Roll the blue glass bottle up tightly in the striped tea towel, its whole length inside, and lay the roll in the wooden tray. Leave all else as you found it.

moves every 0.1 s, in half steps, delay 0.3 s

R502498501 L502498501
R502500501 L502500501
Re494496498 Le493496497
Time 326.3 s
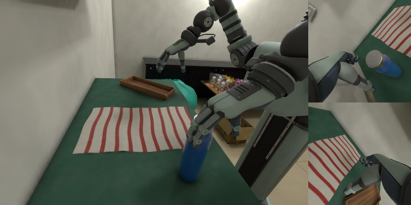C529 R523541391501600500402501481080t513490603i518589604m503590605r489590602e574468453 L535546304501600500598499519081t513510603i518411604m503411605r489410602e605460344

R503500499e491492496 L503500499e489490495
R503500499e489486495 L503500499e484486496
Re487484495 Le481484494
Re483480495 Le479480493
Re481478494 Le475476492
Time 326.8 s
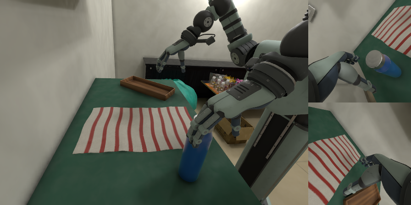C529 R523541391501600500402501481080t513490603i518589604m503590605r489590602e573466452 L535546304501600500598499519081t513510603i518411604m503411605r489410602e603459344

Re480476491 Le472476490
Re478474491 Le470474489
Re476474490 Le470474489
Re477476488 Le468476489
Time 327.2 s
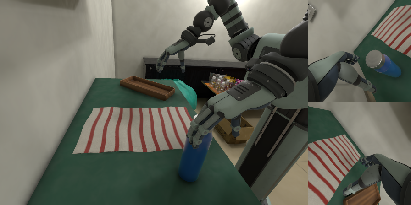C529 R523541391501600500402501481080t513490603i518589604m503590605r489590602e569461451 L535546304501600500598499519081t513510603i518411604m503411605r489410602e599453343

Re477476488 Le468478489
Re479478489 Le470480489
R502500501e479480489 Le472482490
Re480482490 Le473484491
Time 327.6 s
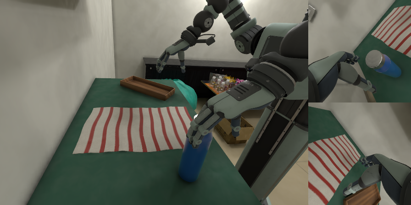C529 R523541391501600500402501481080t513490603i518589604m503590605r489590602e565455449 L536546304501600500598499519081t513510603i518411604m503411605r489410602e593447341

Re482486490 L502498501e476486490
R503498499e486488492 Le482490492
Re490492494 Le485492494
hold
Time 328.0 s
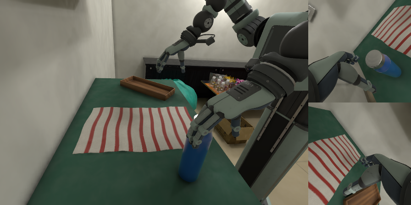C529 R523541391501600500402501481080t513490603i518589604m503590605r489590602e561451447 L536546304501600500598499519081t513510603i518411604m503411605r489410602e588443339

R502496501e494498498 Le492498499
R502496501
hold
hold
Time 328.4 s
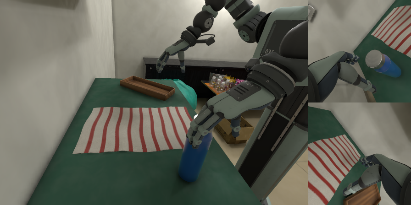C529 R523541391501600500402501481080t513490603i518589604m503590605r489590602e559449446 L536546304501600500598499519081t513510603i518411604m503411605r489410602e586442338

hold
R503524529501498498500t500502501i500498501m500498500r500498500 L508494492515498506500t500499501i500502501m500502500r500502500e507488447
R503552560500494494500t500505501i500495501m500495500r500495500 L512490486528496512500t500495501r500503500e518480395
R506564570501492492500t500508501i500492501m500492500r500492500 L514490482532494511500t500481504i500510503m500506501e521486387
R505562571501494492500t500510500i500490500m500490500r500490500 L514490482532494511500t500499500i500501500m500502500
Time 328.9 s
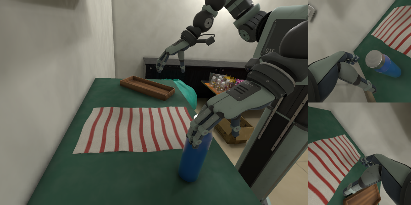C529 R523542392501600500402501481080t513490603i518589604m503590605r489590602e559451448 L536546304500600501598500519081t513510603i518411604m503411605r489410602e586441334

R505562571499494491500t500511500i500490500m500489500r500489500 L515490485534494512500
R505562571500494489500t500505501i500498500m500499500r500494500 L515492485534494512500
R503562571501494492500t501520500i500489501m500494500r500495500 L515492485532496511500m500499500
R503558566501494492500t500502500i500498500m500498500r500499500 L514494482532496511500t500502500
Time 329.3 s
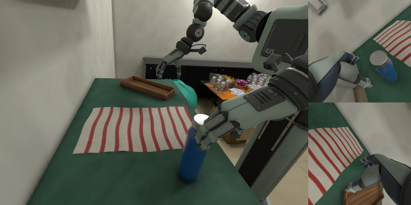C529 R523555407507600501403507476067t513499604i518579605m503580605r490580602e558462465 L538544301491596525597503524073t513501606i518417606m503415606r490413602e591439311

R504536543t500500499i500497500m500495500r500498500 L513496484534494512500
R502512516t500507498i500494499m500494499 L512498486534494512500
Rt500497500i500501500m500498500 L512504486532496511500
Rr500499500 L511510489532496511500
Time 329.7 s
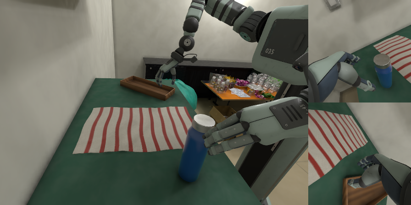C529 R524568421514599502405514472050t513511605i518571606m503575605r490575602e561471477 L540543299481586547596505529080t513508604i518417606m503413605r490413602e597444292

R501498498500498500500i500504500 L508516492532494511500
L506520496534494512500
R502498501 L504526500534494512500
L504530502531494513500
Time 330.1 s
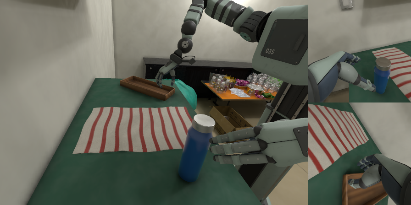C529 R524569422514599502405514472051t513508605i518572606m503572605r490573602e561471477 L542544297472570565594506534080t513508604i518417606m503413605r490413602e602454277

L503536503531496513500
L500542504534496512500
L499546508534494512500
L498550510532494511500
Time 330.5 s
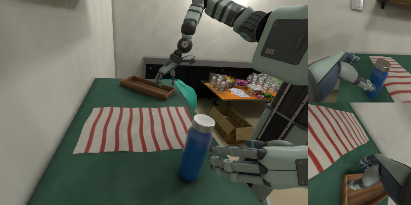C529 R524569422514599502405514471053t513506605i518572606m503572605r490573602e561471477 L542549298464549579592506539080t513508604i518417606m503413605r490413602e605473265

L498552510532494511500
L498552510532494511500e502612501
L498552510532494511500e502612512
L500550511530494511500e498604521
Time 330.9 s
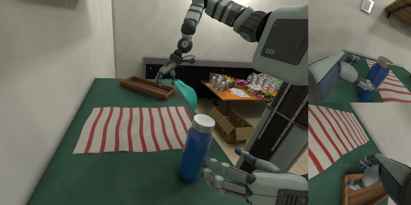C529 R524569421514599502405514471053t513506605i518572606m503572605r490573602e561471477 L541559299457525587590503544080t513508604i518417606m503413605r490413602e607497260

L502532510519496506500e497568518
Le499526508
hold
hold
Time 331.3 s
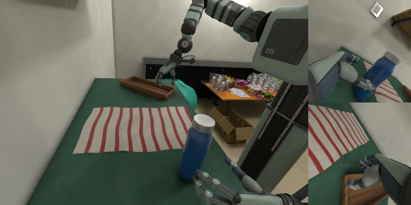C529 R524569421514599502405514471053t513506605i518572606m503572605r490573602e561471477 L540569301452501588588500548080t513508604i518417606m503413605r490413602e607517263

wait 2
R502498501
L503498503
R504498502
hold
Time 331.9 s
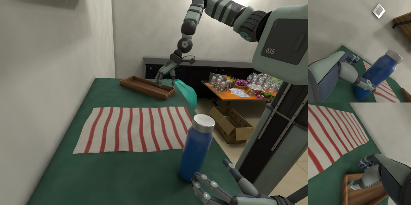C529 R524569422514599502405514471053t513506605i518572606m503572605r490573602e561471477 L540570301452500588588500548080t513508604i518417606m503413605r490413602e607517263

hold
hold
L491498520e497506503
L481498540e494508504
L477498551e491510507
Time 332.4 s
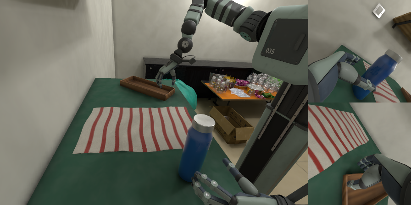C529 R524569422514599502405514471053t513506605i518572606m503572605r490573602e561471477 L540570302452500588588500548080t513508604i518417606m503413605r490413602e607517263

L477496551e490512509
L477496549e485510511
L481498544
R502498501 L488498528
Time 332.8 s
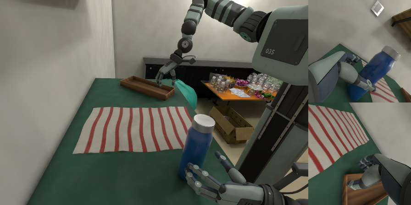C529 R524569422514599502405514471053t513506605i518572606m503572605r490573602e561471477 L536569310452500588588500548080t513508604i518417606m503413605r490413602e606519264

L496498509
hold
Lt500497500i500497499m500501500r500502500
Lt500494500i500501499m500505500r500505500
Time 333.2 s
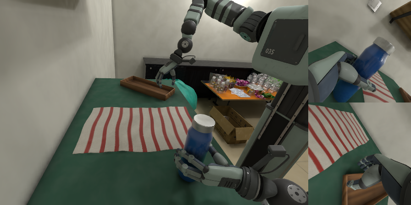C529 R524569422514599502405514471053t513506605i518572606m503572605r490573602e561471477 L532569317452500588588500548080t513508604i518417606m503413605r490413602e603520266

L502498501t500491500i500504499m500508500r500508500
Lt500490500i500507499m500510500r500510500
Lt500489500m500511500r500511500
Lt500488500i500506499m500511500r500511500
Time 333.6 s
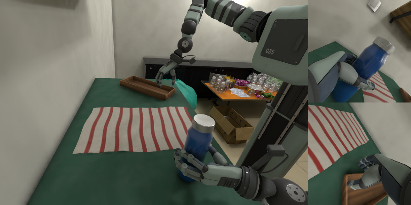C529 R524569422514599502405514471053t513506605i518572606m503572605r490573602e561471477 L532569317452500588588500548071t513502604i517419607m503418605r490418602e603520266

Lt500499500i500507500m500512500r500512500
Li500510500m500512500r500512500
Li500511500m500499500r500499500
Li500511500
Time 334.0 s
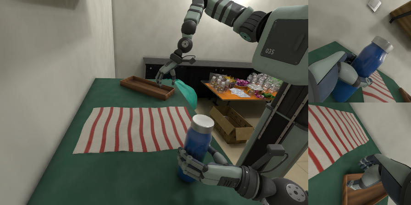C529 R524569422514599502405514471053t513506605i518572606m503572605r490573602e561471477 L532569317452500588588500548052t513493604i517428605m503430606r490429602e603520266

Lt501480499i500506499m500504498r500502499
Lt502463494i500514497m500513497
Lt504451486i499522494m500517496r500507499
Li499524493r500507499
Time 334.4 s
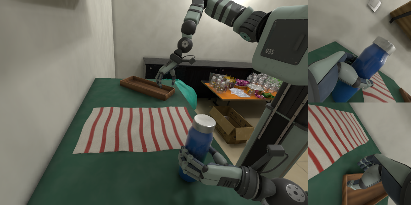C529 R524569422514599502405514471053t513506605i518572606m503572605r490573602e561471477 L532569317452500588588500548052t513497604i518435606m503431605r489430602e603520266

Lt503455485i499527492m501518495
hold
Lr501507499
L501496503
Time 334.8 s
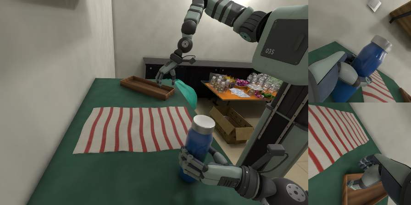C529 R524569422514599502405514471053t513506605i518572606m503572605r490573602e561471477 L532569317452500588588500548045t514491604i517433605m503433605r489432602e603520266

L498480510493502497500
L494462519484502496500
L489464530476502494500t501457485i501528492
L489480541469504491500
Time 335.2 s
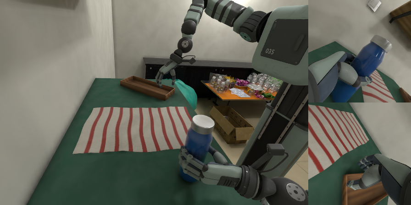C529 R524569422514599502405514471053t513506605i518572606m503572605r490573602e561471477 L532568318453503588588500547045t514491604i516433605m503433605r489432602e603518265

L488488545465506490500
L489490543465506490500
L487492542467506491500
L486494544465506490500
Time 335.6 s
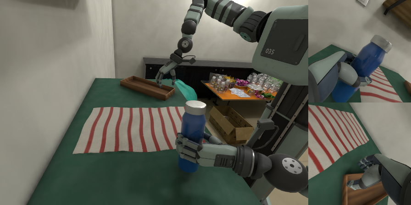C529 R524569422514599502405514471053t513506605i518572606m503572605r490573602e561471477 L529564326456525586589505545045t513491604i517434605m504434605r489432602e601507263

L488496545465504490500
L488498545465504490500
L488500545465506490500
L488502545467506491500
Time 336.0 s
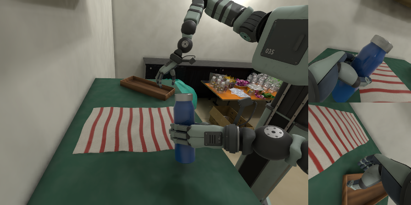C529 R524569422514599502405514471053t513506605i518572606m503572605r490573602e561471477 L526564335462549578592508539045t513491604i517434605m504433605r489432602e594498266

L488506545467504491500
L488510545465504490500
L487514547465506490500e446462566
Re497506501 L488516545465506490500e449474574
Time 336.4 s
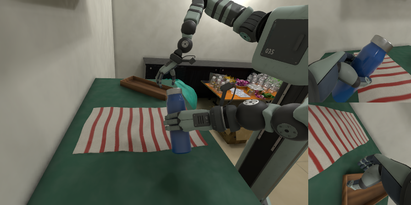C529 R524569422514599502405514471053t513506605i518572606m503572605r490573602e561471477 L523566344469570565594510533045t513491604i517434605m504433605r489432602e584488275

L488518545465504490500
L488520545465504490500
L489520543465504490500
L490522544465504490500
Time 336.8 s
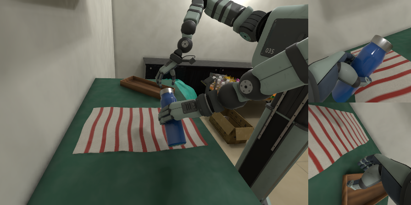C529 R524569422514599502405514471053t513506605i518572606m503572605r490573602e561472478 L520571353478586545596511526045t513491604i517434605m504433605r489432602e572482291

L488524545465504490500
L488524545465506490500
L489524543465506490500
L491524537469504491500
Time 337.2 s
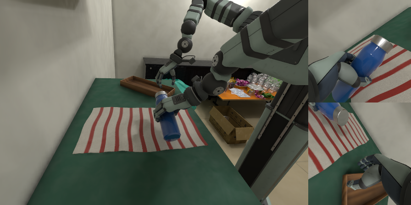C529 R524569422514599502405514471053t513506605i518572606m503572605r490573602e561472478 L517576362486596523597510520045t513491604i517434605m504433605r489432602e564482312

L495526526478502495500
L499530513488502497500
L501534503494500500500
L501534498
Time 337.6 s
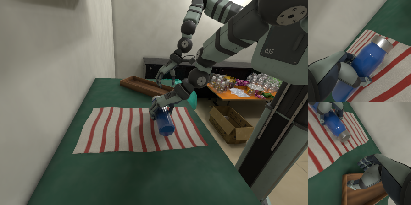C529 R524569422514599502405514471053t513506605i518572606m503572605r490573602e561472478 L515582370493600501599507515045t513491604i517434605m504433605r490432602e561486331

L501518498
L503504499
Lt501457486
hold
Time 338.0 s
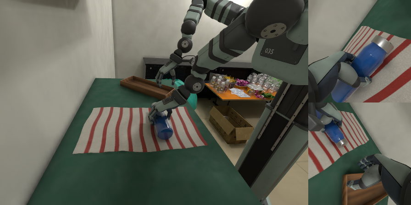C529 R524569422514599502405514471053t513506605i518572606m503572605r490573602e561472477 L514589370493600498599507515044t513491604i517434605m504434605r490432602e561491335

Lt500467492i500521496m500513497r501506500
Lt500488499i500507499m500505499r500502500
Lt501500500i500499500m500500501r500499500
L505498498t501500500m500499500
L505496498t501500500r500499500
Lt499500500i500499500m500499499r500499500
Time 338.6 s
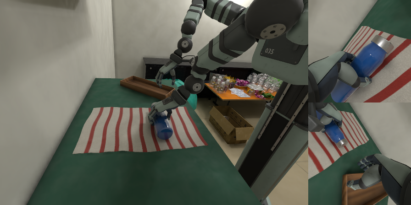C529 R524569422514599502405514471053t513506605i518572606m503572605r490573602e561472478 L514589371493600498599508515047t513493604i518433605m503433605r490432602e561491335

Lt500502500i500498500m500497500r500497500
Lt499505500i500494500m500493500r500493500
L501494498t499507500i500490500m500490500r500491500
L503476499t500508501i500489500m500489500r500489500
L504454500
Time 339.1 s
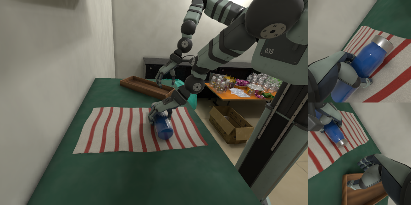C529 R524569422514599502405514471053t513506605i518572606m503572605r490573602e561472478 L514588370493600498599507515052t513495604i518430605m503431605r490429602e561491334

L507428499r500496500
L516418494500502500500t500497500i500502500m500502500r500503500e509444473
L540440478501504498500t500493500i500507500m500506500r500507500
R506500492t500498500i500502500m500502500r500502500 L563472459502508496500t500490500i500505500m500510500r500510500
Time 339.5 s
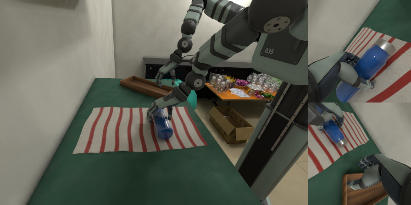C529 R524569422514599502405514471053t513506605i518572606m503572605r490573602e561472478 L515582371493600498599507515072t513503605i518419605m503419606r489418602e562484333

R525510465500500506500 L576494447500510496500t500496500i500505500m500505500r500505500
R545524439499500513500 L583504442500510496500t500496500i500505500m500505500r500505500
R555530426498500514500 L586508440500512496500t499500500i500501500m500501500
R556530424498500514500 L582510443500512496500t500488499i500506500m500504499
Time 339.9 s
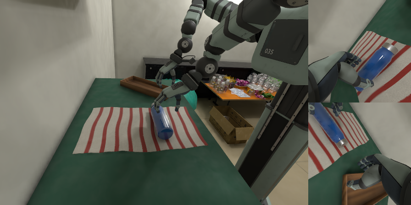C529 R525569421513599502405513471055t513506605i518573606m503573605r490574602e559472475 L524571365494600499599506511058t513496605i518424605m503426606r490425602e564475323

R552532428498502514500 L567526459502508496500t499500500i500501500m500501500
R550538438499502513500 L552544474501504498500t500500499m500501500
R537550459499500508500e466556405 L535562489t500503500i500499500e486558498
R523562481e480568459 L524570499e482570506
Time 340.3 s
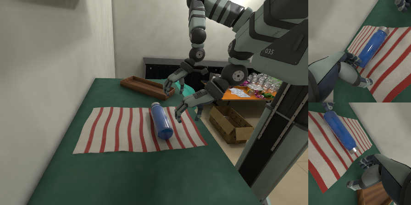C529 R536576405503600501404503471057t513505605i518574606m503574605r490575602e547475452 L542573353497600500600503503049t513491605i518429605m504429605r490429602e566474313

R512558498 L514564504
R506544502 L507550503
R504522500 L504526502
R506512500500500500500
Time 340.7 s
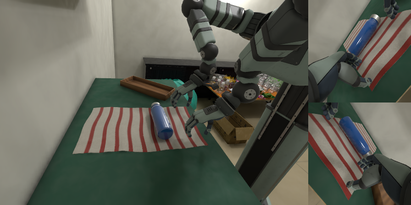C529 R542587398498600500404498471057t513505605i518574606m503574605r490575602e542487439 L548587351498600500600502501051t513493604i518429605m504429605r490429602e563487314

Rt501500500
hold
R501510503t502501500i500499500m500498500r500498500 Lt501497501i500502500m500502500r500502500
R499506502t502505500i500496500m500495500r500495500 L499508497t501494500i500505500m500505500r500505500
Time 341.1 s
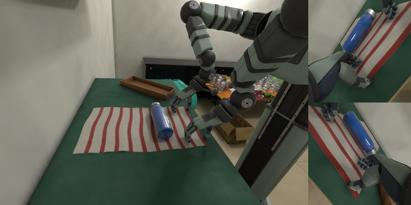C529 R543590398498600500404498471056t511505605i518574606m503574605r490575602e542488439 L549590351498600500600502501050t511492604i518429605m504429605r490429602e562488314

R496502500 L497504497
R491502501t501506500i500496500m500495500r500495500 L493504497t501495500i500505500m500505500r500505500
R487502499t501502501i500496500m500495500r500495500 L491504496i500505500m500505500r500505500
R487500499i500495500m500495500r500495500 L491502496499500502500i500505500m500505500r500505500
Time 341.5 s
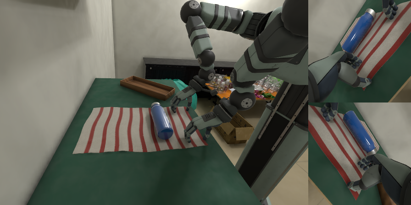C529 R542590398499600500404499471055t512504604i518572606m503572605r490572602e542488439 L548590351499600500600501501049t512493604i518432605m504431605r490432602e563488313

R487500499t500503501i500495500m500495500r500495500 L491504496i500505500m500505500r500505500
R487502499t500502500i500495500m500495500r500495500 L488504497i500505500m500505500r500505500
R487502499t500502500i500495500m500495500r500495500 L489502495i500505500m500505500r500505500
R487500499t500502500i500495500m500495500r500495500 L489502495i500505500m499505500r500505500
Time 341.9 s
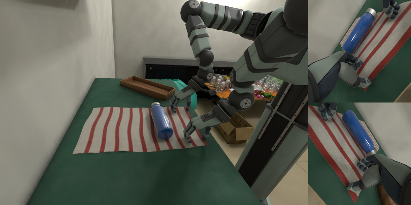C529 R540590398499600500404499471054t512499604i518567606m504566605r490566602e542487440 L547590351498600500600502501045t512494604i518437605m504436605r490437602e563488313

R487500499i500495500m500495500r500495500 L488504497i500505500m499505500r500505500
R487500499i500495500m500495500r500495500 L488504497i500505500m500504500r500505500
R487500499i500495500m500495500r500495500 L489502495t500497500i500504500m500504500r500505500
R487500499i500495500m500495500r500495500 L489502495i500504500m500504500r500505500
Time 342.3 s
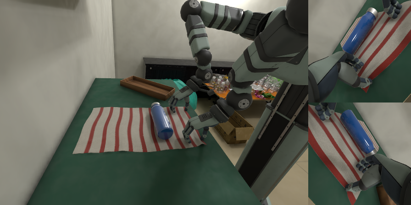C529 R538590397498600500404498471049t513498604i518560605m504560605r490560602e542487441 L545590351498600500600502501039t512494604i518444605m503442605r490443602e563487312

R489498500i500495500m500495500r500495500 L491500496i500504500m500504500r500505500
R494498500i500495500m500495500r500495500 L493498497t500496500i500503500m500504500r500505500
R498496499i500495500m500495500r500495500 Li500504500m500504500r500505500
Ri500495500m500495500r500495500 L500496500m500504500r500505500
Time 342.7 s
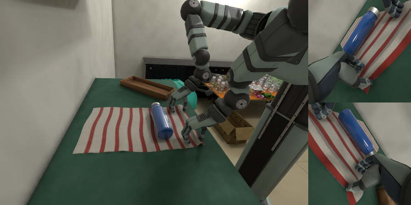C529 R536590397498600500404498471043t513498604i518553605m504553605r490554602e542486441 L543590350498600500600502501035t513496604i518451605m503448605r490449602e563487312

R503496499i500495500m500495500r500495500 Li500503500m500504500r500505500
R503496499i500495500m500495500r500495500 L502496501i500504500m500504500r500505500
Ri500495500m500495500r500494500 Li500504500m500504500r500506500
Ri500494499m500495500r500494500 Li500504500m500504501
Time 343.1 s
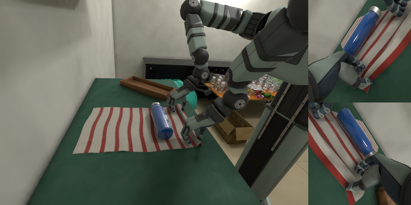C529 R535590397498600500404498472035t513499604i518548605m504548605r490548602e542486441 L542590350498600500600502501027t513494604i518455605m503453605r490455602e563486312

Ri500494499m500495500r500494500 L503498499i500504499m500504500
Rt500503501i500498500m500499500 Li500504499m500505500
Rt500509501i499498499m500499499 Lt500490500i500501500m500501499
Rt500503501i500499500m500498500 Lt500485499i499502499m500501499
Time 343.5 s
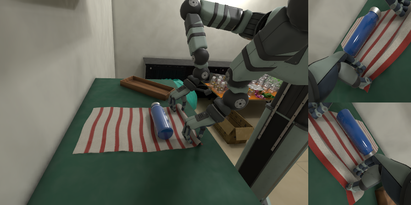C529 R535590397498600500404498472029t513500604i518541605m504542605r490542603e542486441 L542590350498600500600502501022t513493604i518459605m503457606r489461603e563486312

Rt500505500 Lt500491500i500501500m500502500
Rt500505499 Lt500493501
R503498499t500509500i500499500 L503500499t500494501
Rt500510500 Lt500491500
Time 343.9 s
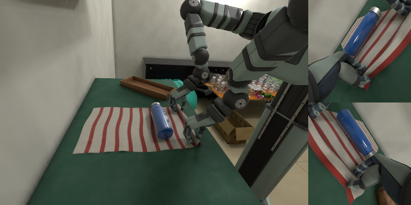C529 R535590397498600500404498472022t512505605i517539604m504539605r490539603e542486441 L542590350498600500600502501009t513483604i517463604m503460605r490462602e563486312

Rt500511500 Lt500491500
Rt500512500 Lt500492500
Rt500512500 Lt500492499
Rt500510500 Lt500491499
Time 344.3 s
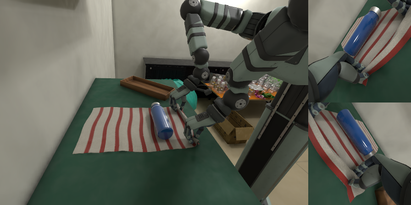C529 R535589397498600500404498472012t513514605i518538604m504538605r490539603e542485441 L542590350498600500600502501001t513476605i518463604m503462605r490462602e563486311

Rt500509500 Lt500491498i499503499m500502499
Rt500509499 Lt500487496i499505498m501503498
Rt500509499 Lt501484495i499508497m501505498
Rt500507499
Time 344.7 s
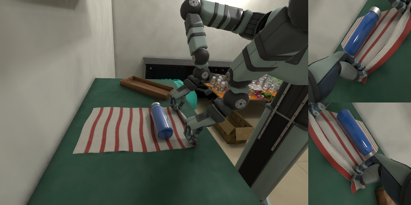C529 R535589397498600500404498472000t513525605i518538604m504538605r490539603e542485441 L542590350498600500600502501000t513473606i518461605m503461606r490462602e563486311

Rt501509498i499496499m500498499
Rt501513496i499493497m500496498 Lm500503498
Rt502521492i498489495m501494497 Lt501478492i496510495m500505497
R503498499t504533483i497481490m501490494 L502498501t503466482i495517490m501509494
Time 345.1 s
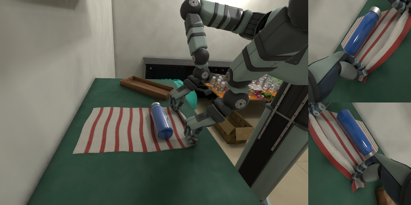C529 R535589397498600500404498472000t513529606i518540605m503539606r490539603e542485441 L542590350498600500600502501000t514472605i520461604m504463605r490462602e563486311

R503496499t507543472i495475485m502486491 L502496501t506457472i494523485m502511492
R503492499i494476485 L502492501i494524485
R498486499501500498500t507542472 L498486499501500498500i495525484
R486472496501500492500i495475484 L486472496501500492500
R474458495502500486500 L474458495502500486500
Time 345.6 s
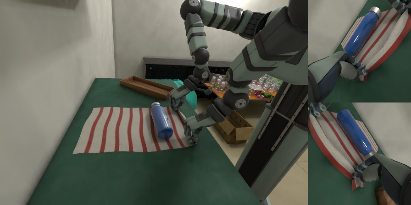C529 R535589397498600500404498472000t512531605i518539605m503539606r490539603e542485441 L542589350498600500600502501000t513470605i518460605m503464604r490462602e563486311

R464448493502500484500 L463448495502500484500t506458472
R456444492502500484500e518456525 L455444494502500484500e521460472
R445448492502500484500 L445448492502500486500
R435456490501500487500 L437456491501500487500
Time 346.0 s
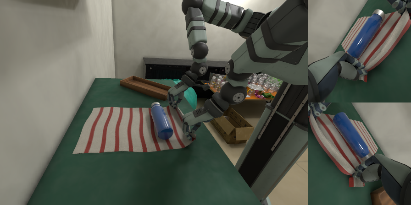C529 R531582396505600501404505472000t512532605i518540605m503539606r490539603e545476445 L538583349505600501600495501000t513470605i518460605m503464604r490462602e566477307

R433470489501500492500 L433472489501500492500
R433484489 L431486488502500494500
R437496491501500498500 L437498489
R445506492 L445504492
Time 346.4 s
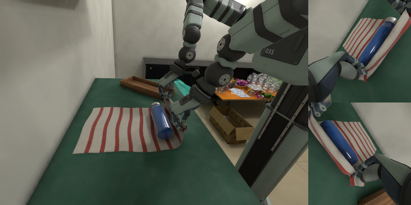C529 R518572394516599502405516472000t512532605i518540605m503539606r490539603e547470447 L526572347515599502599485501000t513470605i518460605m503464604r490462602e569472305

R455512494 L456510492499500502500
R463514495 L466514494
R472514495 L472516495
R480514496 L480514496
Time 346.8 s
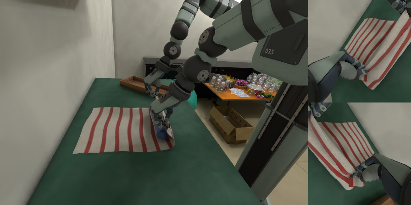C529 R505573392518598503406518472000t512532605i518540605m503539606r490539603e545473443 L512573345518598503598482501000t513470605i518460605m503464604r490462602e567475308

L490508498
hold
hold
hold
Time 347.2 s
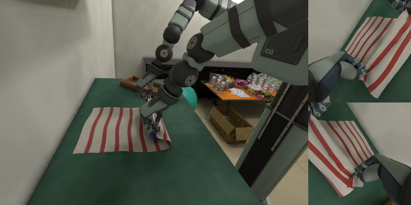C529 R499576391518598503406518472000t512532605i518540605m503539606r490539603e544476440 L506576344517599503599483501000t513470605i518460605m503464604r490462602e565479310

hold
hold
R500500500t506540475i495476485m502488492 Lt506460475i496524485m502510494r500499500
R500498500t504527486i498488493m501497496r499506500 L500498500t503472486i498513493m501500498r499493501
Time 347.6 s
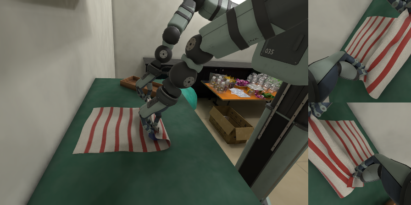C529 R499576391517598503406517472000t512532605i518540605m503539606r490539603e544476440 L506576344517599503599483501000t513470605i518460605m503464604r490462602e565479310

R498498499t501503497i499508501m500513501r499514501 L498498499t500496498i499494500m500486501r499482502
R494498498t500489500i500517501m500518500r499519500 L494498498t500510500i500484501m500482501r499483500
R492496499t501485501i500518500m501516500 L492496499t500513500i500480500m500484500r500489499
R490490498t501484501i500514499m501512499r501508499 L490490498t500514500i500484499m500486500r501493498
R490470498t500493500i500506499m500505499r501504499 L490474498t500506500i500494499m500493500
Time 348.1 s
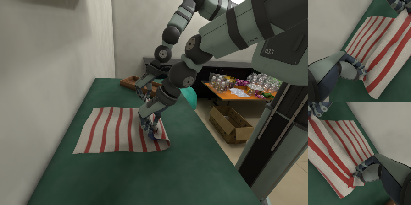C529 R498576391517598503406517472000t512534603i517545605m503545606r489547603e544477440 L505576344517599503599483501000t513468604i517456605m504457605r489451604e565479310

R492452499i500501500e506484507 L490460498
R496462498t500501500r500501500e501504518 L494470500i500502501
Ri500499500e494530524 L500488500
Ri500499500e492542525
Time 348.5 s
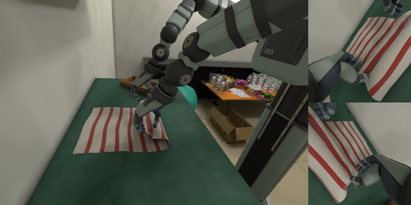C529 R495572391517598503406517472028t513519604i518560605m503559605r489559602e545474440 L503572344517599503599483501028t513481604i518440605m504441605r489442602e565477311

Re493546523
Re495546522
Re497544518
Re498546516
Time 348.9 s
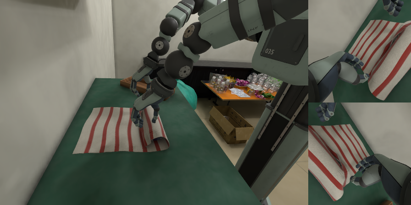C529 R495569391517598503406517472026t513520604i518559605m503559605r489559602e544481446 L502570344517599503599483501027t513481604i518441606m504441605r489441602e566476311

Re497550512
Re499546508
R506500500t500497500i500502500m500502500r500502500e499544508 L503498499t500501500i500498500m500498500r500498500
R533492509499500502500t500494500i500506500m500505500r500506500e506528526 L503478488500500506500t500505500i500495500m500495500r500494500e507492483
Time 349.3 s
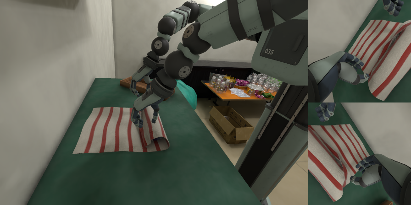C529 R495568391517599503406517472026t513520604i518559605m503559605r489559602e543491450 L502570344517599503599483501027t513481604i518441606m504441605r489441602e566476311

R563486520498500504500t500491500i500509500m500509500r500509500 L505456474498500514500t500508500i500491500m500492500r500491500
R569488520498502514500t500489500i500511500m500511500r500511500 L509440463497500523500t500511500i500489500m500490500r500489500
R558496516496506524500t500488500i500511500m500511500r500511500 L511438457496500524500t500512500i500489499m500489500r500489500
R547502511494508530500t500488500i500511500m500511500r500511500 L509460469498500516500t500510500i500491500m500491500r500491500
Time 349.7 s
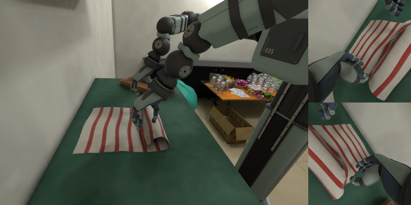C529 R499568392516599502405516472033t513517604i518562605m503562605r489563602e545496457 L502567342514599502599486501032t513483604i518438606m503438605r489438602e568473307

R541506511495508533500t500489500i500510500m500510500r500510500 Lt500506500
R540508513494506534500t500493500e514528523
R540506513494506534500
R540506513494508534500
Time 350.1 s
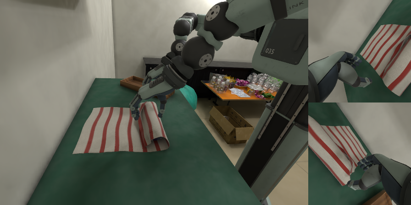C529 R510567396497600499403497476060t513503604i518576605m503576605r489576602e548498465 L503557335500600500600500501057t513495604i518426605m503426605r489425602e572467300

R542506509494508534500
R542504509494508534500
R540504508494506534500
R527502509497504523500
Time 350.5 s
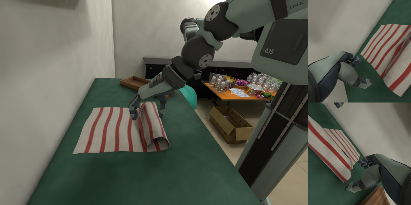C529 R518569399472596495406471482070t513498604i518580605m503581605r489581602e550505467 L503557335500600500600500501060t513497604i518424606m503425605r489424602e572467301

R510498502499502508500
R503498497
hold
R503498499
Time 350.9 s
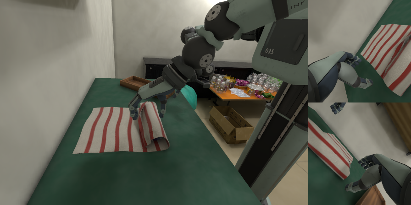C529 R524569401454588493413453486070t513498604i518580605m503581605r489581602e552514468 L503557335500600500600500501060t513497604i518424606m503425605r489424602e572467301

hold
Rt511505501i500506499m500502501
Rt536527497i502518494m500511500r500507499
Rt548551483i503528487m500527496r499518496
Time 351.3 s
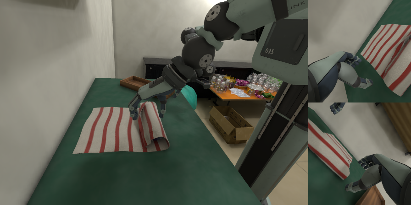C529 R523569400454588493413453487070t513498604i518580605m503581605r489581602e552514468 L503557335500600500600500501060t513497604i518424606m503425605r489424602e572467301

Rt536568467i504532479m501542483r497533486
Rt501569460m501532485r497529485
Rt486547470
Rt486522486i501505494m500507493r499508493
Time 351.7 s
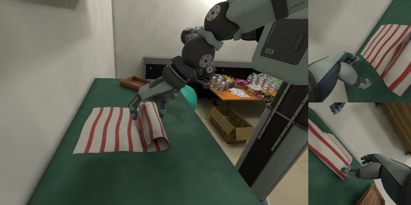C529 R523569400454588493413453487054t561541592i520607594m503607601r488599598e552514468 L503557335500600500600500501060t513497604i518424606m503425605r489424602e572467301

Rt491506497m500505495r499506494
Rt495502500 B500500501
Rr499503497 B500500509
Rm500501499 B500500525
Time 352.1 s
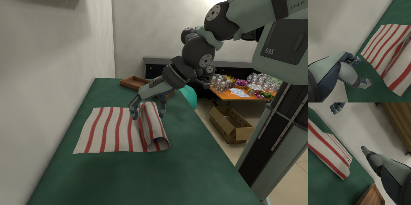C529 R523569400454588493413453487024t550586562i522620582m504626588r486618585e552514468 L503557335500600500600500501060t513497604i518424606m503425605r489424602e572467301

B500500543
B500500555
B500500560
B500500557
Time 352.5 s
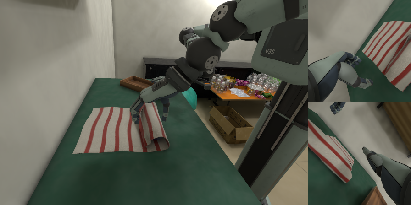C529 R522570392455588490414453481024t547587562i522620581m504628586r485621582e546514461 L506557326500600500600500508060t513497604i518424606m503425605r489424602e578467296

B500500547
B500500530
hold
hold
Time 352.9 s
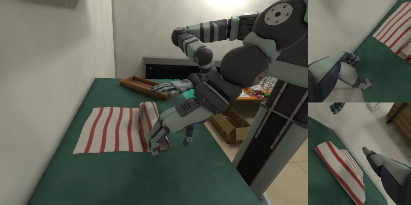C529 R523569372457588483418453466024t547587562i522620581m504629586r485621582e535514444 L518558303500600500597500525060t513497604i518424606m503425605r489424602e594467287

R501504503 B500500500
R500530500
R497560497e477462404
R491570496e481452379
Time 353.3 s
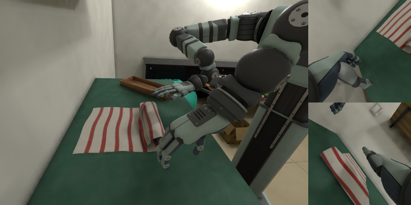C529 R523570370457588482419453465024t547587562i522620581m504629586r485621582e533514441 L520557301500600500596500527060t513497604i518424606m503425605r489424602e596467286

R488570502499502502500e495466383
R496566505e507496405
R502558505e509512426
R495538502e511498433
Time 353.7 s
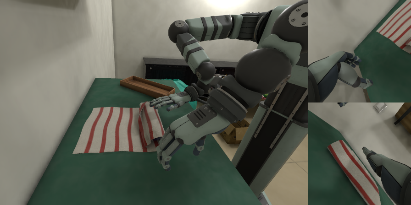C529 R521585369457588481419453465024t547587562i522620581m504629586r485621582e530506419 L520558300500600500596500527060t513497604i518424606m503425605r489424602e596467285

R479512498i500499501e512472429
R465504496e523452408
R453502493e539444391
R443500491i500497505r500498502e546446389
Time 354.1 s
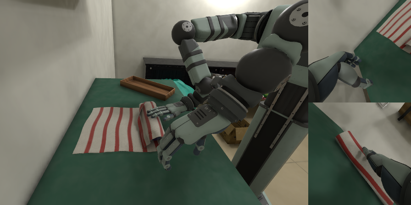C529 R519592369456588480419452465026t547587562i523623578m504630584r485623580e532506405 L520557301500600500596500527060t513497604i518424606m503425605r489424602e596467285

R440498492i500497505e549460410
R438496493e544474432
R440498494t500499502i500498502r500501500e527482461
R462500497i500499500
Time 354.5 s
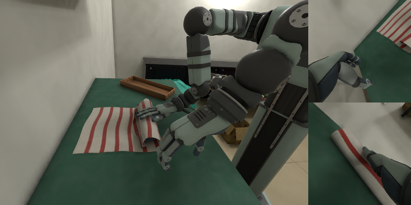C529 R507593367456588480419452465024t547588561i522621581m504629585r485621582e541495384 L520558300500600500596500527060t513497604i518424606m503425605r489424602e596468285

R487504501t500498503
Ri500503496r500500499
Rt500498503r500499500
R506506502503500499500t501498503
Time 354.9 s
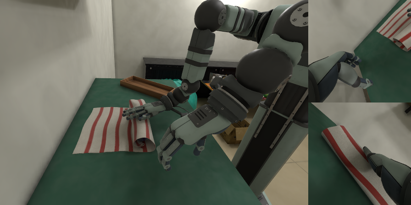C529 R498592366457588480419452465022t546588561i522617586m504629585r485622582e545493379 L520557301500600500596500527060t513497604i518424606m503425605r489424602e596467285

Rt501498503r500499500
Rt501498503r500499500
Rt501498503i500499500r500503496
R501508503i500502497
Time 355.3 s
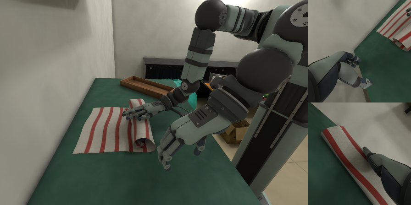C529 R498592365456588480419452465023t546588562i522618584m504629585r485619586e545493379 L520557301500600500596500527060t513497604i518424606m503425605r489424602e596467285

R484506502t501498503e499506502
R466506499e495502507
R443504496i501503496e489504515
R425504492e490508513
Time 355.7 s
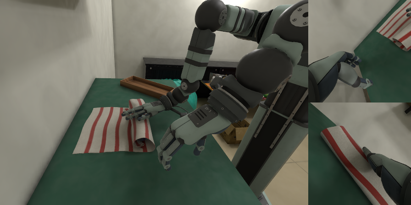C529 R496591365456588480419452465023t547588562i522617585m504629585r485619585e545492379 L520557301500600500596500527060t513497604i518424606m503425605r489424602e596467285

R417504491
R419506492r500499500
R418506494r500502497
R422506494
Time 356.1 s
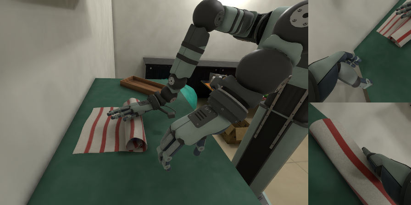C529 R480591363457588481419453465025t547586565i522618585m504629585r485619585e543493381 L520557301500600500596500527060t513497604i518424606m503425605r489424602e597468285

R439504496t500500499i500499500
R461500499t500501499i500502497
R481476503t500501498
R500454504
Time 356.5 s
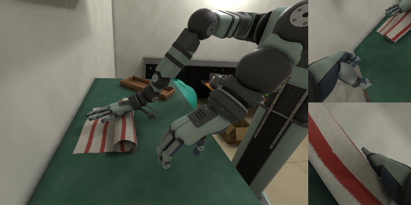C529 R464592360458589481419454465025t547586565i522618585m504629585r486619586e541500385 L520557301500600500596500527060t513497604i518424606m503425605r489424602e597468285

R543462507t500501499
R582488512
R598500515
R598502515
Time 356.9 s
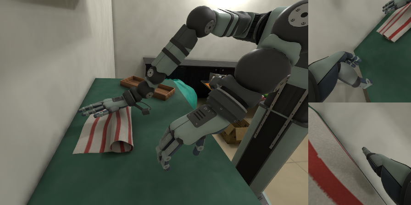C529 R465586361457588481419453465024t547587563i522618585m504629585r486619585e541494384 L520557301500600500596500527060t513497604i518424606m503425605r489424602e597468285

R598502515
R593506515
R561528510
R524548504
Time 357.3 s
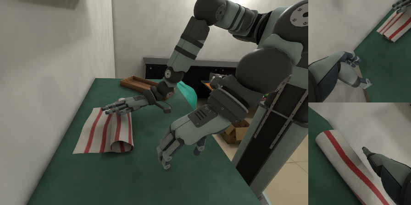C529 R486586364457588481419453465024t547587563i522618585m504629585r486619585e544487381 L520557301500600500596500527060t513497604i518424606m503425605r489424602e597468285

R496536500
R479514498i500499500r500499500
R458508496i500499500r500499500
R438506492i501500499r499499500
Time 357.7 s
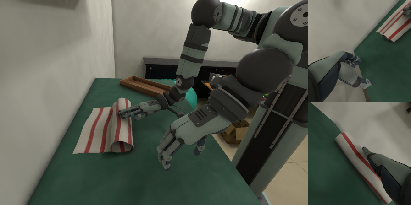C529 R493592365456588481420452465025t547587563i522620582m504629585r486622582e542492383 L520557301500600500596500527060t513497604i518424606m503425605r489424602e597468285

R430506490i501500499r499499499e503522493
R428506490i501500499e498528499
R428502490i501500498r500500498e494530508
R430500492i501500498r500500497e492532514
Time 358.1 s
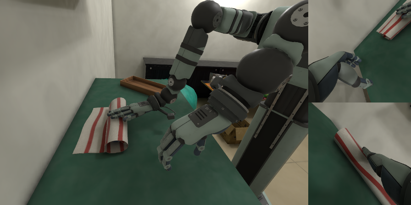C529 R481592363456588481420452465025t547587563i522621581m504629585r485620584e543495382 L520557301500600500596500527060t513497604i518424606m503425605r489424602e596467285

R428500491i500500498r500503494
R430500492i500501498r500501498
R442498493t500499503i500501499
R460496496r500501500
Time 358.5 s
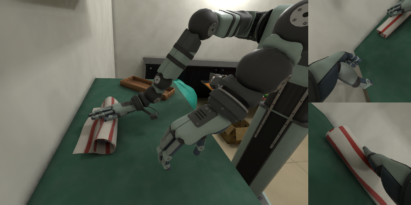C529 R465592361456588481419452466023t547588561i523620582m504629585r485619583e541501384 L520558301500600500596500527060t513497604i518424606m503425605r489424602e596467285

R481476499t500498502i500500501
R499454502t500499502
R524446504502508496500t499500500
R549456507502518490500t500501499
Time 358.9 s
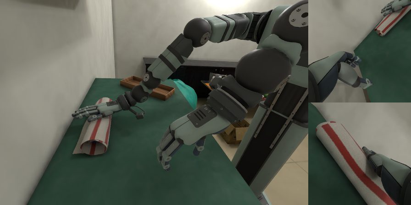C529 R456590360457588482419453465025t547587563i523621581m504629585r485622582e539504387 L520558301500600500596500527060t513497604i518424606m503425605r489424602e596467285

R562460507504524486500i500500499
R562462508504524484500i500501499
R562464508504524486500i499500500e518436494
R557468509503522488500i500499501e515446500
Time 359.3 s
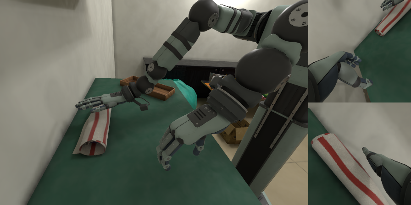C529 R464580361461591487413459474025t547587563i523621581m504629585r485622582e542488383 L520557301500600500596500527060t513497604i518424606m503425605r489424602e596467285

R534480506503514493500i500499501e509472499
R514492504502504496500e503492499
hold
hold
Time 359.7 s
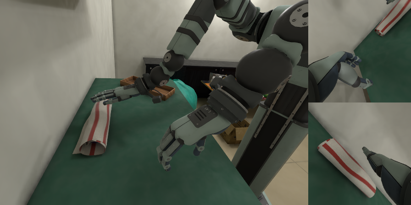C529 R475574363467594495407467486025t547587563i522620582m504629585r485622581e546476382 L520557301500600500596500527060t513497604i518424606m503425605r489424602e596467285

R500498500
hold
Rt503498501i500499502
Rt515485509i498492509m500495506r500498502
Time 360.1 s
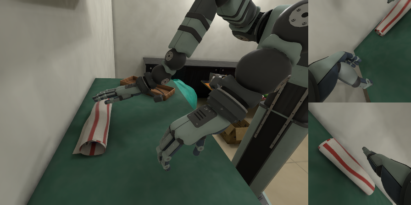C529 R475574363468595495406468486025t547587563i523621581m504629585r485622581e546476382 L520558301500600500596500527060t513497604i518424606m503425605r489424602e596467285

Rt518461524i497482516m500483513r502491509
Rt501437537i496475519m500470518r503480516
Rt466423535i497476515m500468514r504474517
Rt451436520r503482511
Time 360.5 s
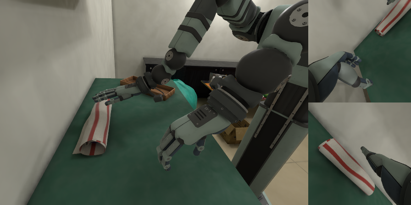C529 R475574363468595495406467486031t559575571i521613589m504623591r485619584e546476382 L520557301500600500596500527060t513497604i518424606m503425605r489424602e596467285

Rt462461506m500488502r502486506
Rt482480497
Rt494491498
R500500500500498500500t494502500i499496501m499496500r500495500
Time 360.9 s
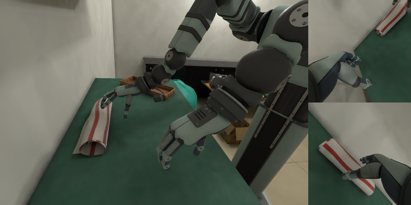C529 R475574363468595495406467486080t522498606i518590604m504592605r489595601e546476382 L520557301500600500596500527060t513497604i518424606m503425605r489424602e596467285

R494504498500496500500t495504501i499495501m499495500r500494500
R492510499500494500500i500495501m500495500
R496518500t499505501i500497501m500499500r500496500
R498524499t500518502i500491502m500496501
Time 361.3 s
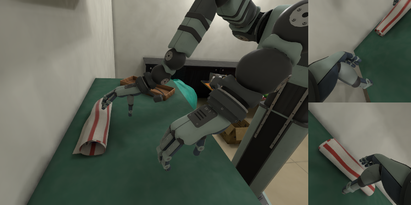C529 R474575362468595495407467485080t514494604i517586605m503587605r490587602e546476382 L520557301500600500596500527060t513497604i518424606m503425605r489424602e596467285

R497526501t500502500i500499500m500499500
R487516499t500511501i500493501m500495500
R471502497t501519499i500488500m500492500
R459494494t500493499i500503499m501500500
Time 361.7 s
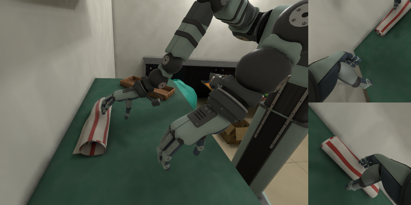C529 R473580362468595494407468483064t513505606i517579607m503583606r490583602e544481382 L520557301500600500596500527060t513497604i518424606m503425605r489424602e596467285

R457496493m500503500
R457500493i500511498
R456502492
R457502493t500497499
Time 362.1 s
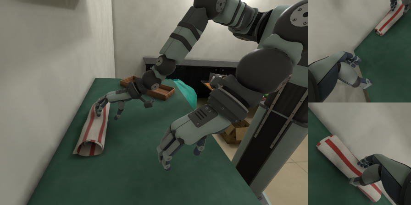C529 R465580360468595494407467483063t513504606i517579606m504581605r490583602e542485384 L520557301500600500596500527060t513497604i518424606m503425605r489424602e596467285

R459504494i500499500
R463508495
R469514496
R474518495
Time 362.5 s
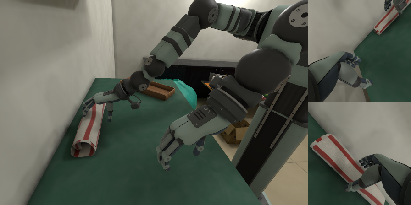C529 R455581359468595494407468483075t513496605i518585605m503583605r490583602e540493386 L520557301500600500596500527060t513497604i518424606m503425605r489424602e596467285

R476518496
R482514497
hold
hold
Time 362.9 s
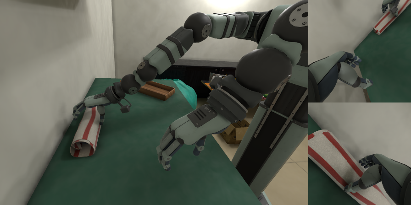C529 R448585357468595494407468483075t513495604i517583605m503583605r490583602e539505388 L520557301500600500596500527060t513497604i518424606m503425605r489424602e596467285

hold
Rt500504500i500495500m500496500r500496500
Rt500508500i500491500m500493500r500493500
Rt500511500i500489500m500490500r500490500
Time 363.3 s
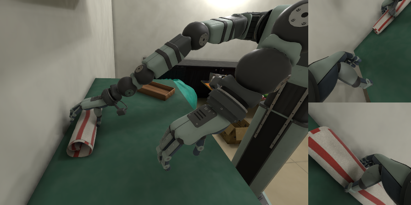C529 R447586357468595494407468483075t513496604i517583605m503583605r490583602e539508389 L520557301500600500596500527060t513497604i518424606m503425605r489424602e596467285

Rt500512500i500489500m500489500r500489500
Rt500512500i500489500m500489500r500489500
Rt500501500i500494500m500489500r500489500
Rt500504501i500499501m500500499r500494500
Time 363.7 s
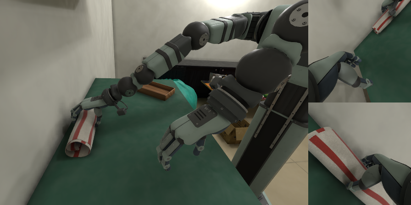C529 R447586357468595494407468483059t513502604i517574605m503574605r490574602e539508389 L520557301500600500596500527060t513497604i518424606m503425605r489424602e596467285

Rt500522500i500490500m500496499r500498500
Rt502541494i500481497m500492498r500495499
Rt503551486i500473494m500487497r500493499
Rr500493499
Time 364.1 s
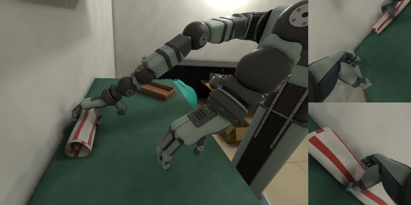C529 R447586357468595494407467483059t513500604i517571606m503571605r490571602e539508389 L520557301500600500596500527060t513497604i518424606m503425605r489424602e596467285

hold
hold
Rt503550486m501486497
Rm501485497
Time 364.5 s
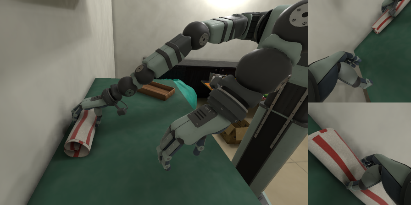C529 R447586357468595494407468483057t513502604i518572605m503572605r489571602e539508389 L520557301500600500596500527060t513497604i518424606m503425605r489424602e596467285

Rt504550485i499471494
hold
hold
Rr500493500
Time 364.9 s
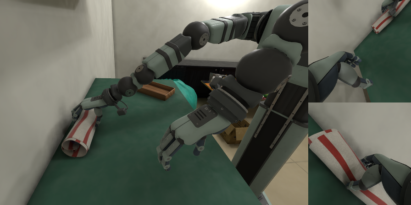C529 R447586357468595494407468483058t512502604i518572605m504572605r489570602e539508389 L520557301500600500596500527060t513497604i518424606m503425605r489424602e596467285

hold
hold
hold
hold
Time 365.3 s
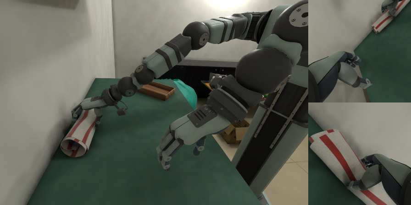C529 R447586357468595494407468483058t513502604i518572605m504572605r489570602e539508389 L520557301500600500596500527060t513497604i518424606m503425605r489424602e596467285

hold
hold
hold
hold
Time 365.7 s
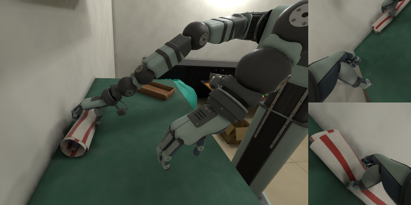C529 R447586357468595494407468483057t513502604i518572605m504572605r489570602e539508389 L520557301500600500596500527060t513497604i518424606m503425605r489424602e596467285

hold
hold
hold
hold
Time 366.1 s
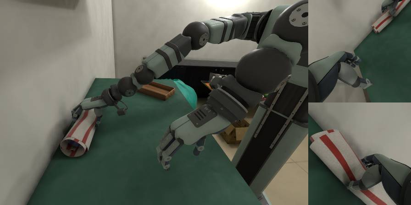C529 R447586357468595494407468483058t513502604i518572605m504572605r489570602e539508389 L520557301500600500596500527060t513497604i518424606m503425605r489424602e596467285

hold
Rt504552484i499469493m500483497
hold
hold
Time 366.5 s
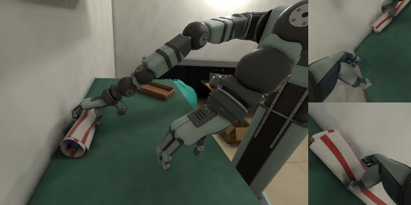C529 R447586357468595494407468483058t513502604i518572605m504572605r489570602e539508389 L520557301500600500596500527060t513497604i518424606m503425605r489424602e596467285

hold
R513460505
R524426510
R527412518503494497500
R527422533508486492500
R522430551510480487500
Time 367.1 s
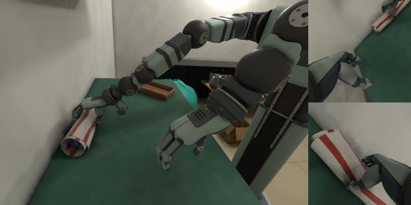C529 R448581358468595494407468483057t513502604i518572605m503572605r489570602e539496388 L520558301500600500596500527060t513497604i518424606m503425605r489424602e596467285

R521444563511474483500
R524452571514472482500
R529460575514472482500
R536470580511474483500
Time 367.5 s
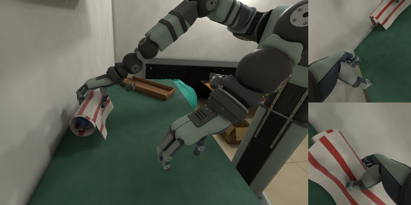C529 R454566365476597496408476471057t513502604i518572605m503572605r489570602e539476393 L520557300500600500596500527060t513497604i518424606m503425605r489424602e596467285

R542482587511474483500
R546492591513476484500
R547498594512476486500
R550500593511476485500i499469493
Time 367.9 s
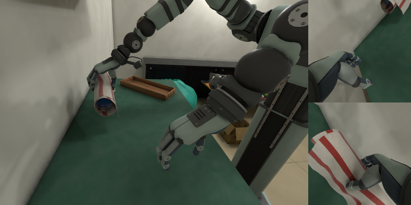C529 R460559382488599502413491451057t513502604i518572605m503572605r489570602e539465404 L520557301500600500596500527060t513497604i518424606m503425605r489424602e596467285

R550500593511476485500
R552500593511476483500
R551500591511478485500
R550500593512478486500
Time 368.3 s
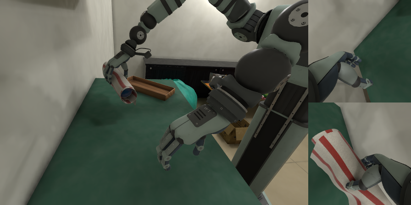C529 R470559403498600509424505435057t513502604i517572605m503572605r489570602e539461414 L520557301500600500596500527060t513497604i518424606m503425605r489424602e596467285

R550500593512476486500
R553500592511476483500
R551500591511476483500
R550500593512476486500
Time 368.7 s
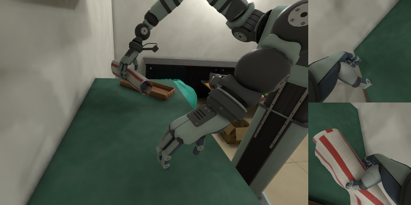C529 R481560424507598518437518424057t513502604i517572605m503572605r489570602e538460423 L520557301500600500596500527060t513497604i518424606m503425605r489424602e596467285

R547500585512478488500
R532498553508486490500
hold
R503496497500500500500
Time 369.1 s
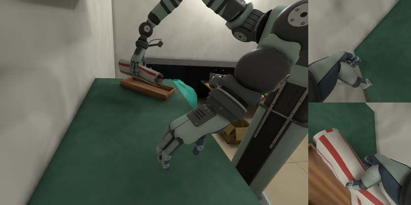C529 R491560444513595528455531416057t513502604i517572605m503572605r489570602e538462431 L520557301500600500596500527060t513497604i518424606m503425605r489424602e596467285

hold
hold
hold
hold
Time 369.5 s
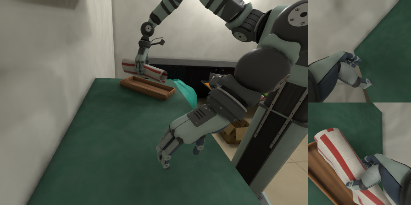C529 R494561449515594531459534415057t514502604i517572605m503572605r489570602e538462432 L520557301500600500596500527060t513497604i518424606m503425605r489424602e596467285

hold
hold
hold
hold
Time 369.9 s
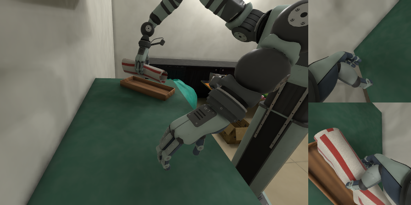C529 R494561449515594530459534415057t514502604i517572605m503572605r489570602e538462432 L520557301500600500596500527060t513497604i518424606m503425605r489424602e596467285

hold
hold
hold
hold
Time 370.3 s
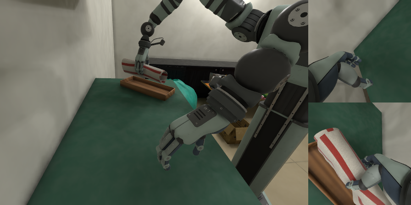C529 R494561448515594530459534415057t514502604i517572605m503572605r489570602e538462432 L520557301500600500596500527060t513497604i518424606m503425605r489424602e596467285

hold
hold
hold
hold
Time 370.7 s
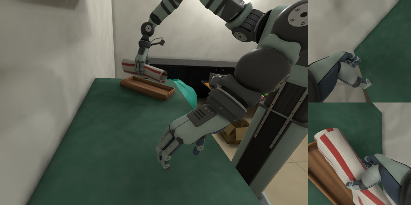C529 R494561449515594530459534415057t514502604i517572605m503572605r489570602e538462432 L520557301500600500596500527060t513497604i518424606m503425605r489424602e596467285

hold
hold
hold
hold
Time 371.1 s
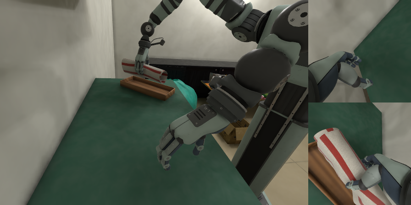C529 R494561449515594530459534415057t514502604i517572605m503572605r489570602e538462432 L520557301500600500596500527060t513497604i518424606m503425605r489424602e596467285

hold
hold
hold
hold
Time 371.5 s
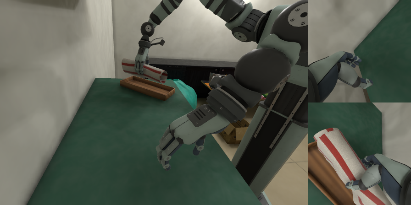C529 R494561449515594530459534415057t514502604i517572605m503572605r489570602e538462432 L520557301500600500596500527060t513497604i518424606m503425605r489424602e596467285

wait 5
R503500499
R506520496
R508544492
R508558492m501482496
R507558494500498500500
R509546499
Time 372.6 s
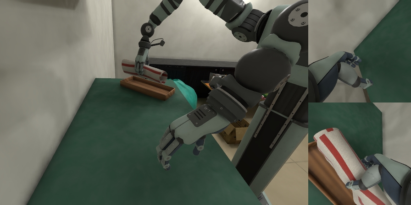C529 R494564448515594530459534415057t514502604i517572605m503572605r489570602e536465431 L520557301500600500596500527060t513497604i518424606m503425605r489424602e596467285

R513534510
R516524518
R519518523
R520514526
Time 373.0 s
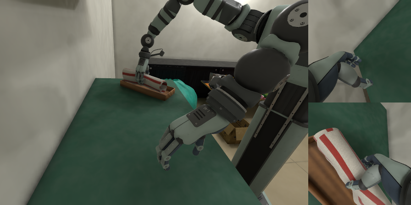C529 R495576448515594530460534415057t514502604i517572605m503572605r489570602e533472432 L520558301500600500596500527060t513497604i518424606m503425605r489424602e596467285

R520514526
R517512522
R516512520
R512516512
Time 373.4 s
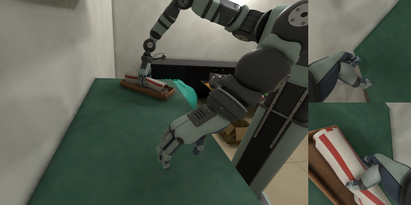C529 R499581453515594531460534415057t514502604i517572605m503572605r489570602e533476436 L520557301500600500596500527060t513497604i518424606m503425605r489424602e596467285

R508518506
hold
R506510502t503552483
hold
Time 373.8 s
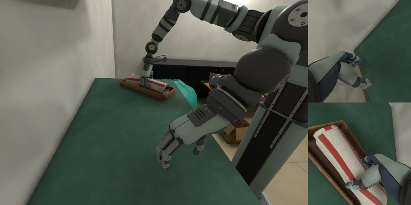C529 R501584457514594530460534415057t514502604i517571605m503571605r489570602e533478438 L520557301500600500596500527060t513497604i518424606m503425605r489424602e596467285

hold
hold
hold
hold
hold
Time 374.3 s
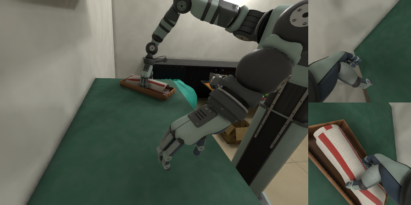C529 R501584457514594531460534415057t514502604i517571605m503571605r489570602e533478438 L520557301500600500596500527060t513497604i518424606m503425605r489424602e596467285

hold
hold
hold
hold
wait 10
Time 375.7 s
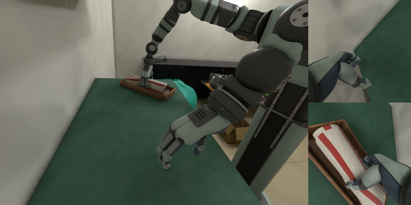C529 R501584457514594531460534415057t514502604i517571605m503571605r489570602e533478438 L520557301500600500596500527060t513497604i518424606m503425605r489424602e596467285

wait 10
R504504502
R504502502t501542491i500478497m501489498r501497500
Rt499517501i501496502m501501501r501506500
R504502500t498496501i501510501m501511501r501513500
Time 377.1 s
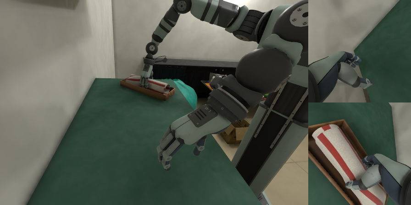C529 R501584457514594531460534415057t515502604i517571605m503571605r489570602e533478438 L520557301500600500596500527060t513497604i518424606m503425605r489424602e596467285

R503500497t498493500i501512500m500512500r500513500
Rt498491499i500512498m500512499
R500498496i500506499m500505499
R500494496t500498500i500501500m500501500
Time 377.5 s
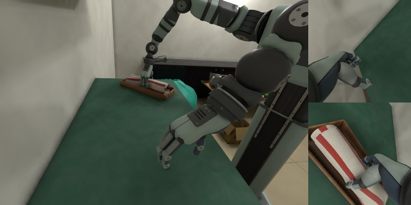C529 R501584457515594531460534415067t513500606i518579606m504580606r490581603e533478438 L520557301500600500596500527060t513497604i518424606m503425605r489424602e596467285

R499478493i500499500m500499500e500492485
R498460488e503478482
R496438488
R499424491t500498499i500503500m500503500r500503500
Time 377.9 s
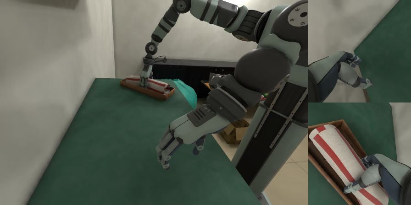C529 R501583456515594531460534415078t512494605i518584606m503584605r489584603e533477437 L520557301500600500596500527060t513497604i518424606m503425605r489424602e596467285

R510414496t500495498i500505499m500506500r500506500
R523408503m500505500
R534406508t500496499
R537414509
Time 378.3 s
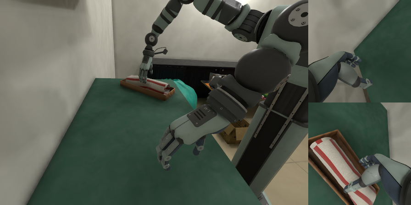C529 R500568454515594531460534415080t513493604i518587605m503587605r489587603e536466433 L520557301500600500596500527060t513497604i518424606m503425605r489424602e596467285

R526446506i500501500
R510482502
hold
hold
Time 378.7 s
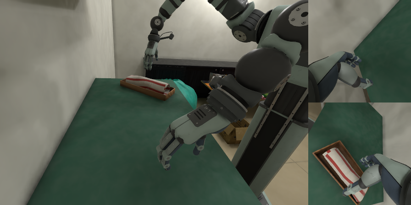C529 R506551456514594531460534415080t513489603i518589604m503589605r489590602e543454431 L520557301500600500596500527060t513497604i518424606m503425605r489424602e596467285

hold
hold
R507496499
hold
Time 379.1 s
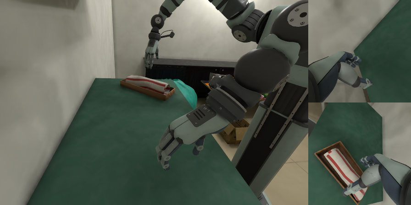C529 R506551456515594531460534415080t513489603i518589604m503589605r489590602e543454431 L520558301500600500596500527060t513497604i518424606m503425605r489424602e596467285

hold
hold
hold
hold
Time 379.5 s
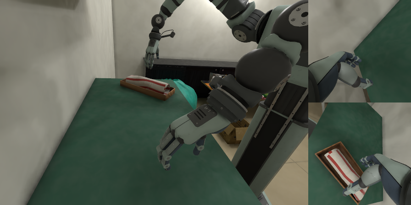C529 R507551456515594531460534415080t513489603i518589604m503589605r489590602e543453431 L520557301500600500596500527060t513497604i518424606m503425605r489424602e596467285

hold
hold
hold
hold
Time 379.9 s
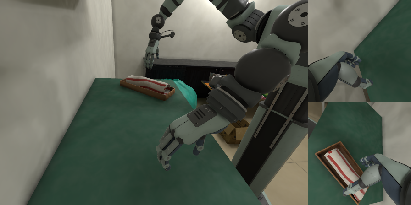C529 R507551456515594531460534415080t513489603i518589604m503589605r489590602e543453431 L520557301500600500596500527060t513497604i518424606m503425605r489424602e596467285

hold
hold
hold
hold
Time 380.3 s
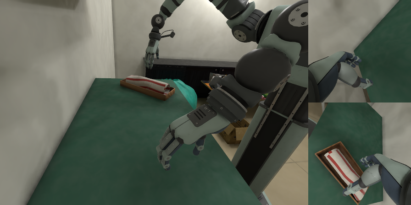C529 R507551456515594531460534415080t513489603i518589604m503589605r489590602e543453431 L520557301500600500596500527060t513497604i518424606m503425605r489424602e596467285

done
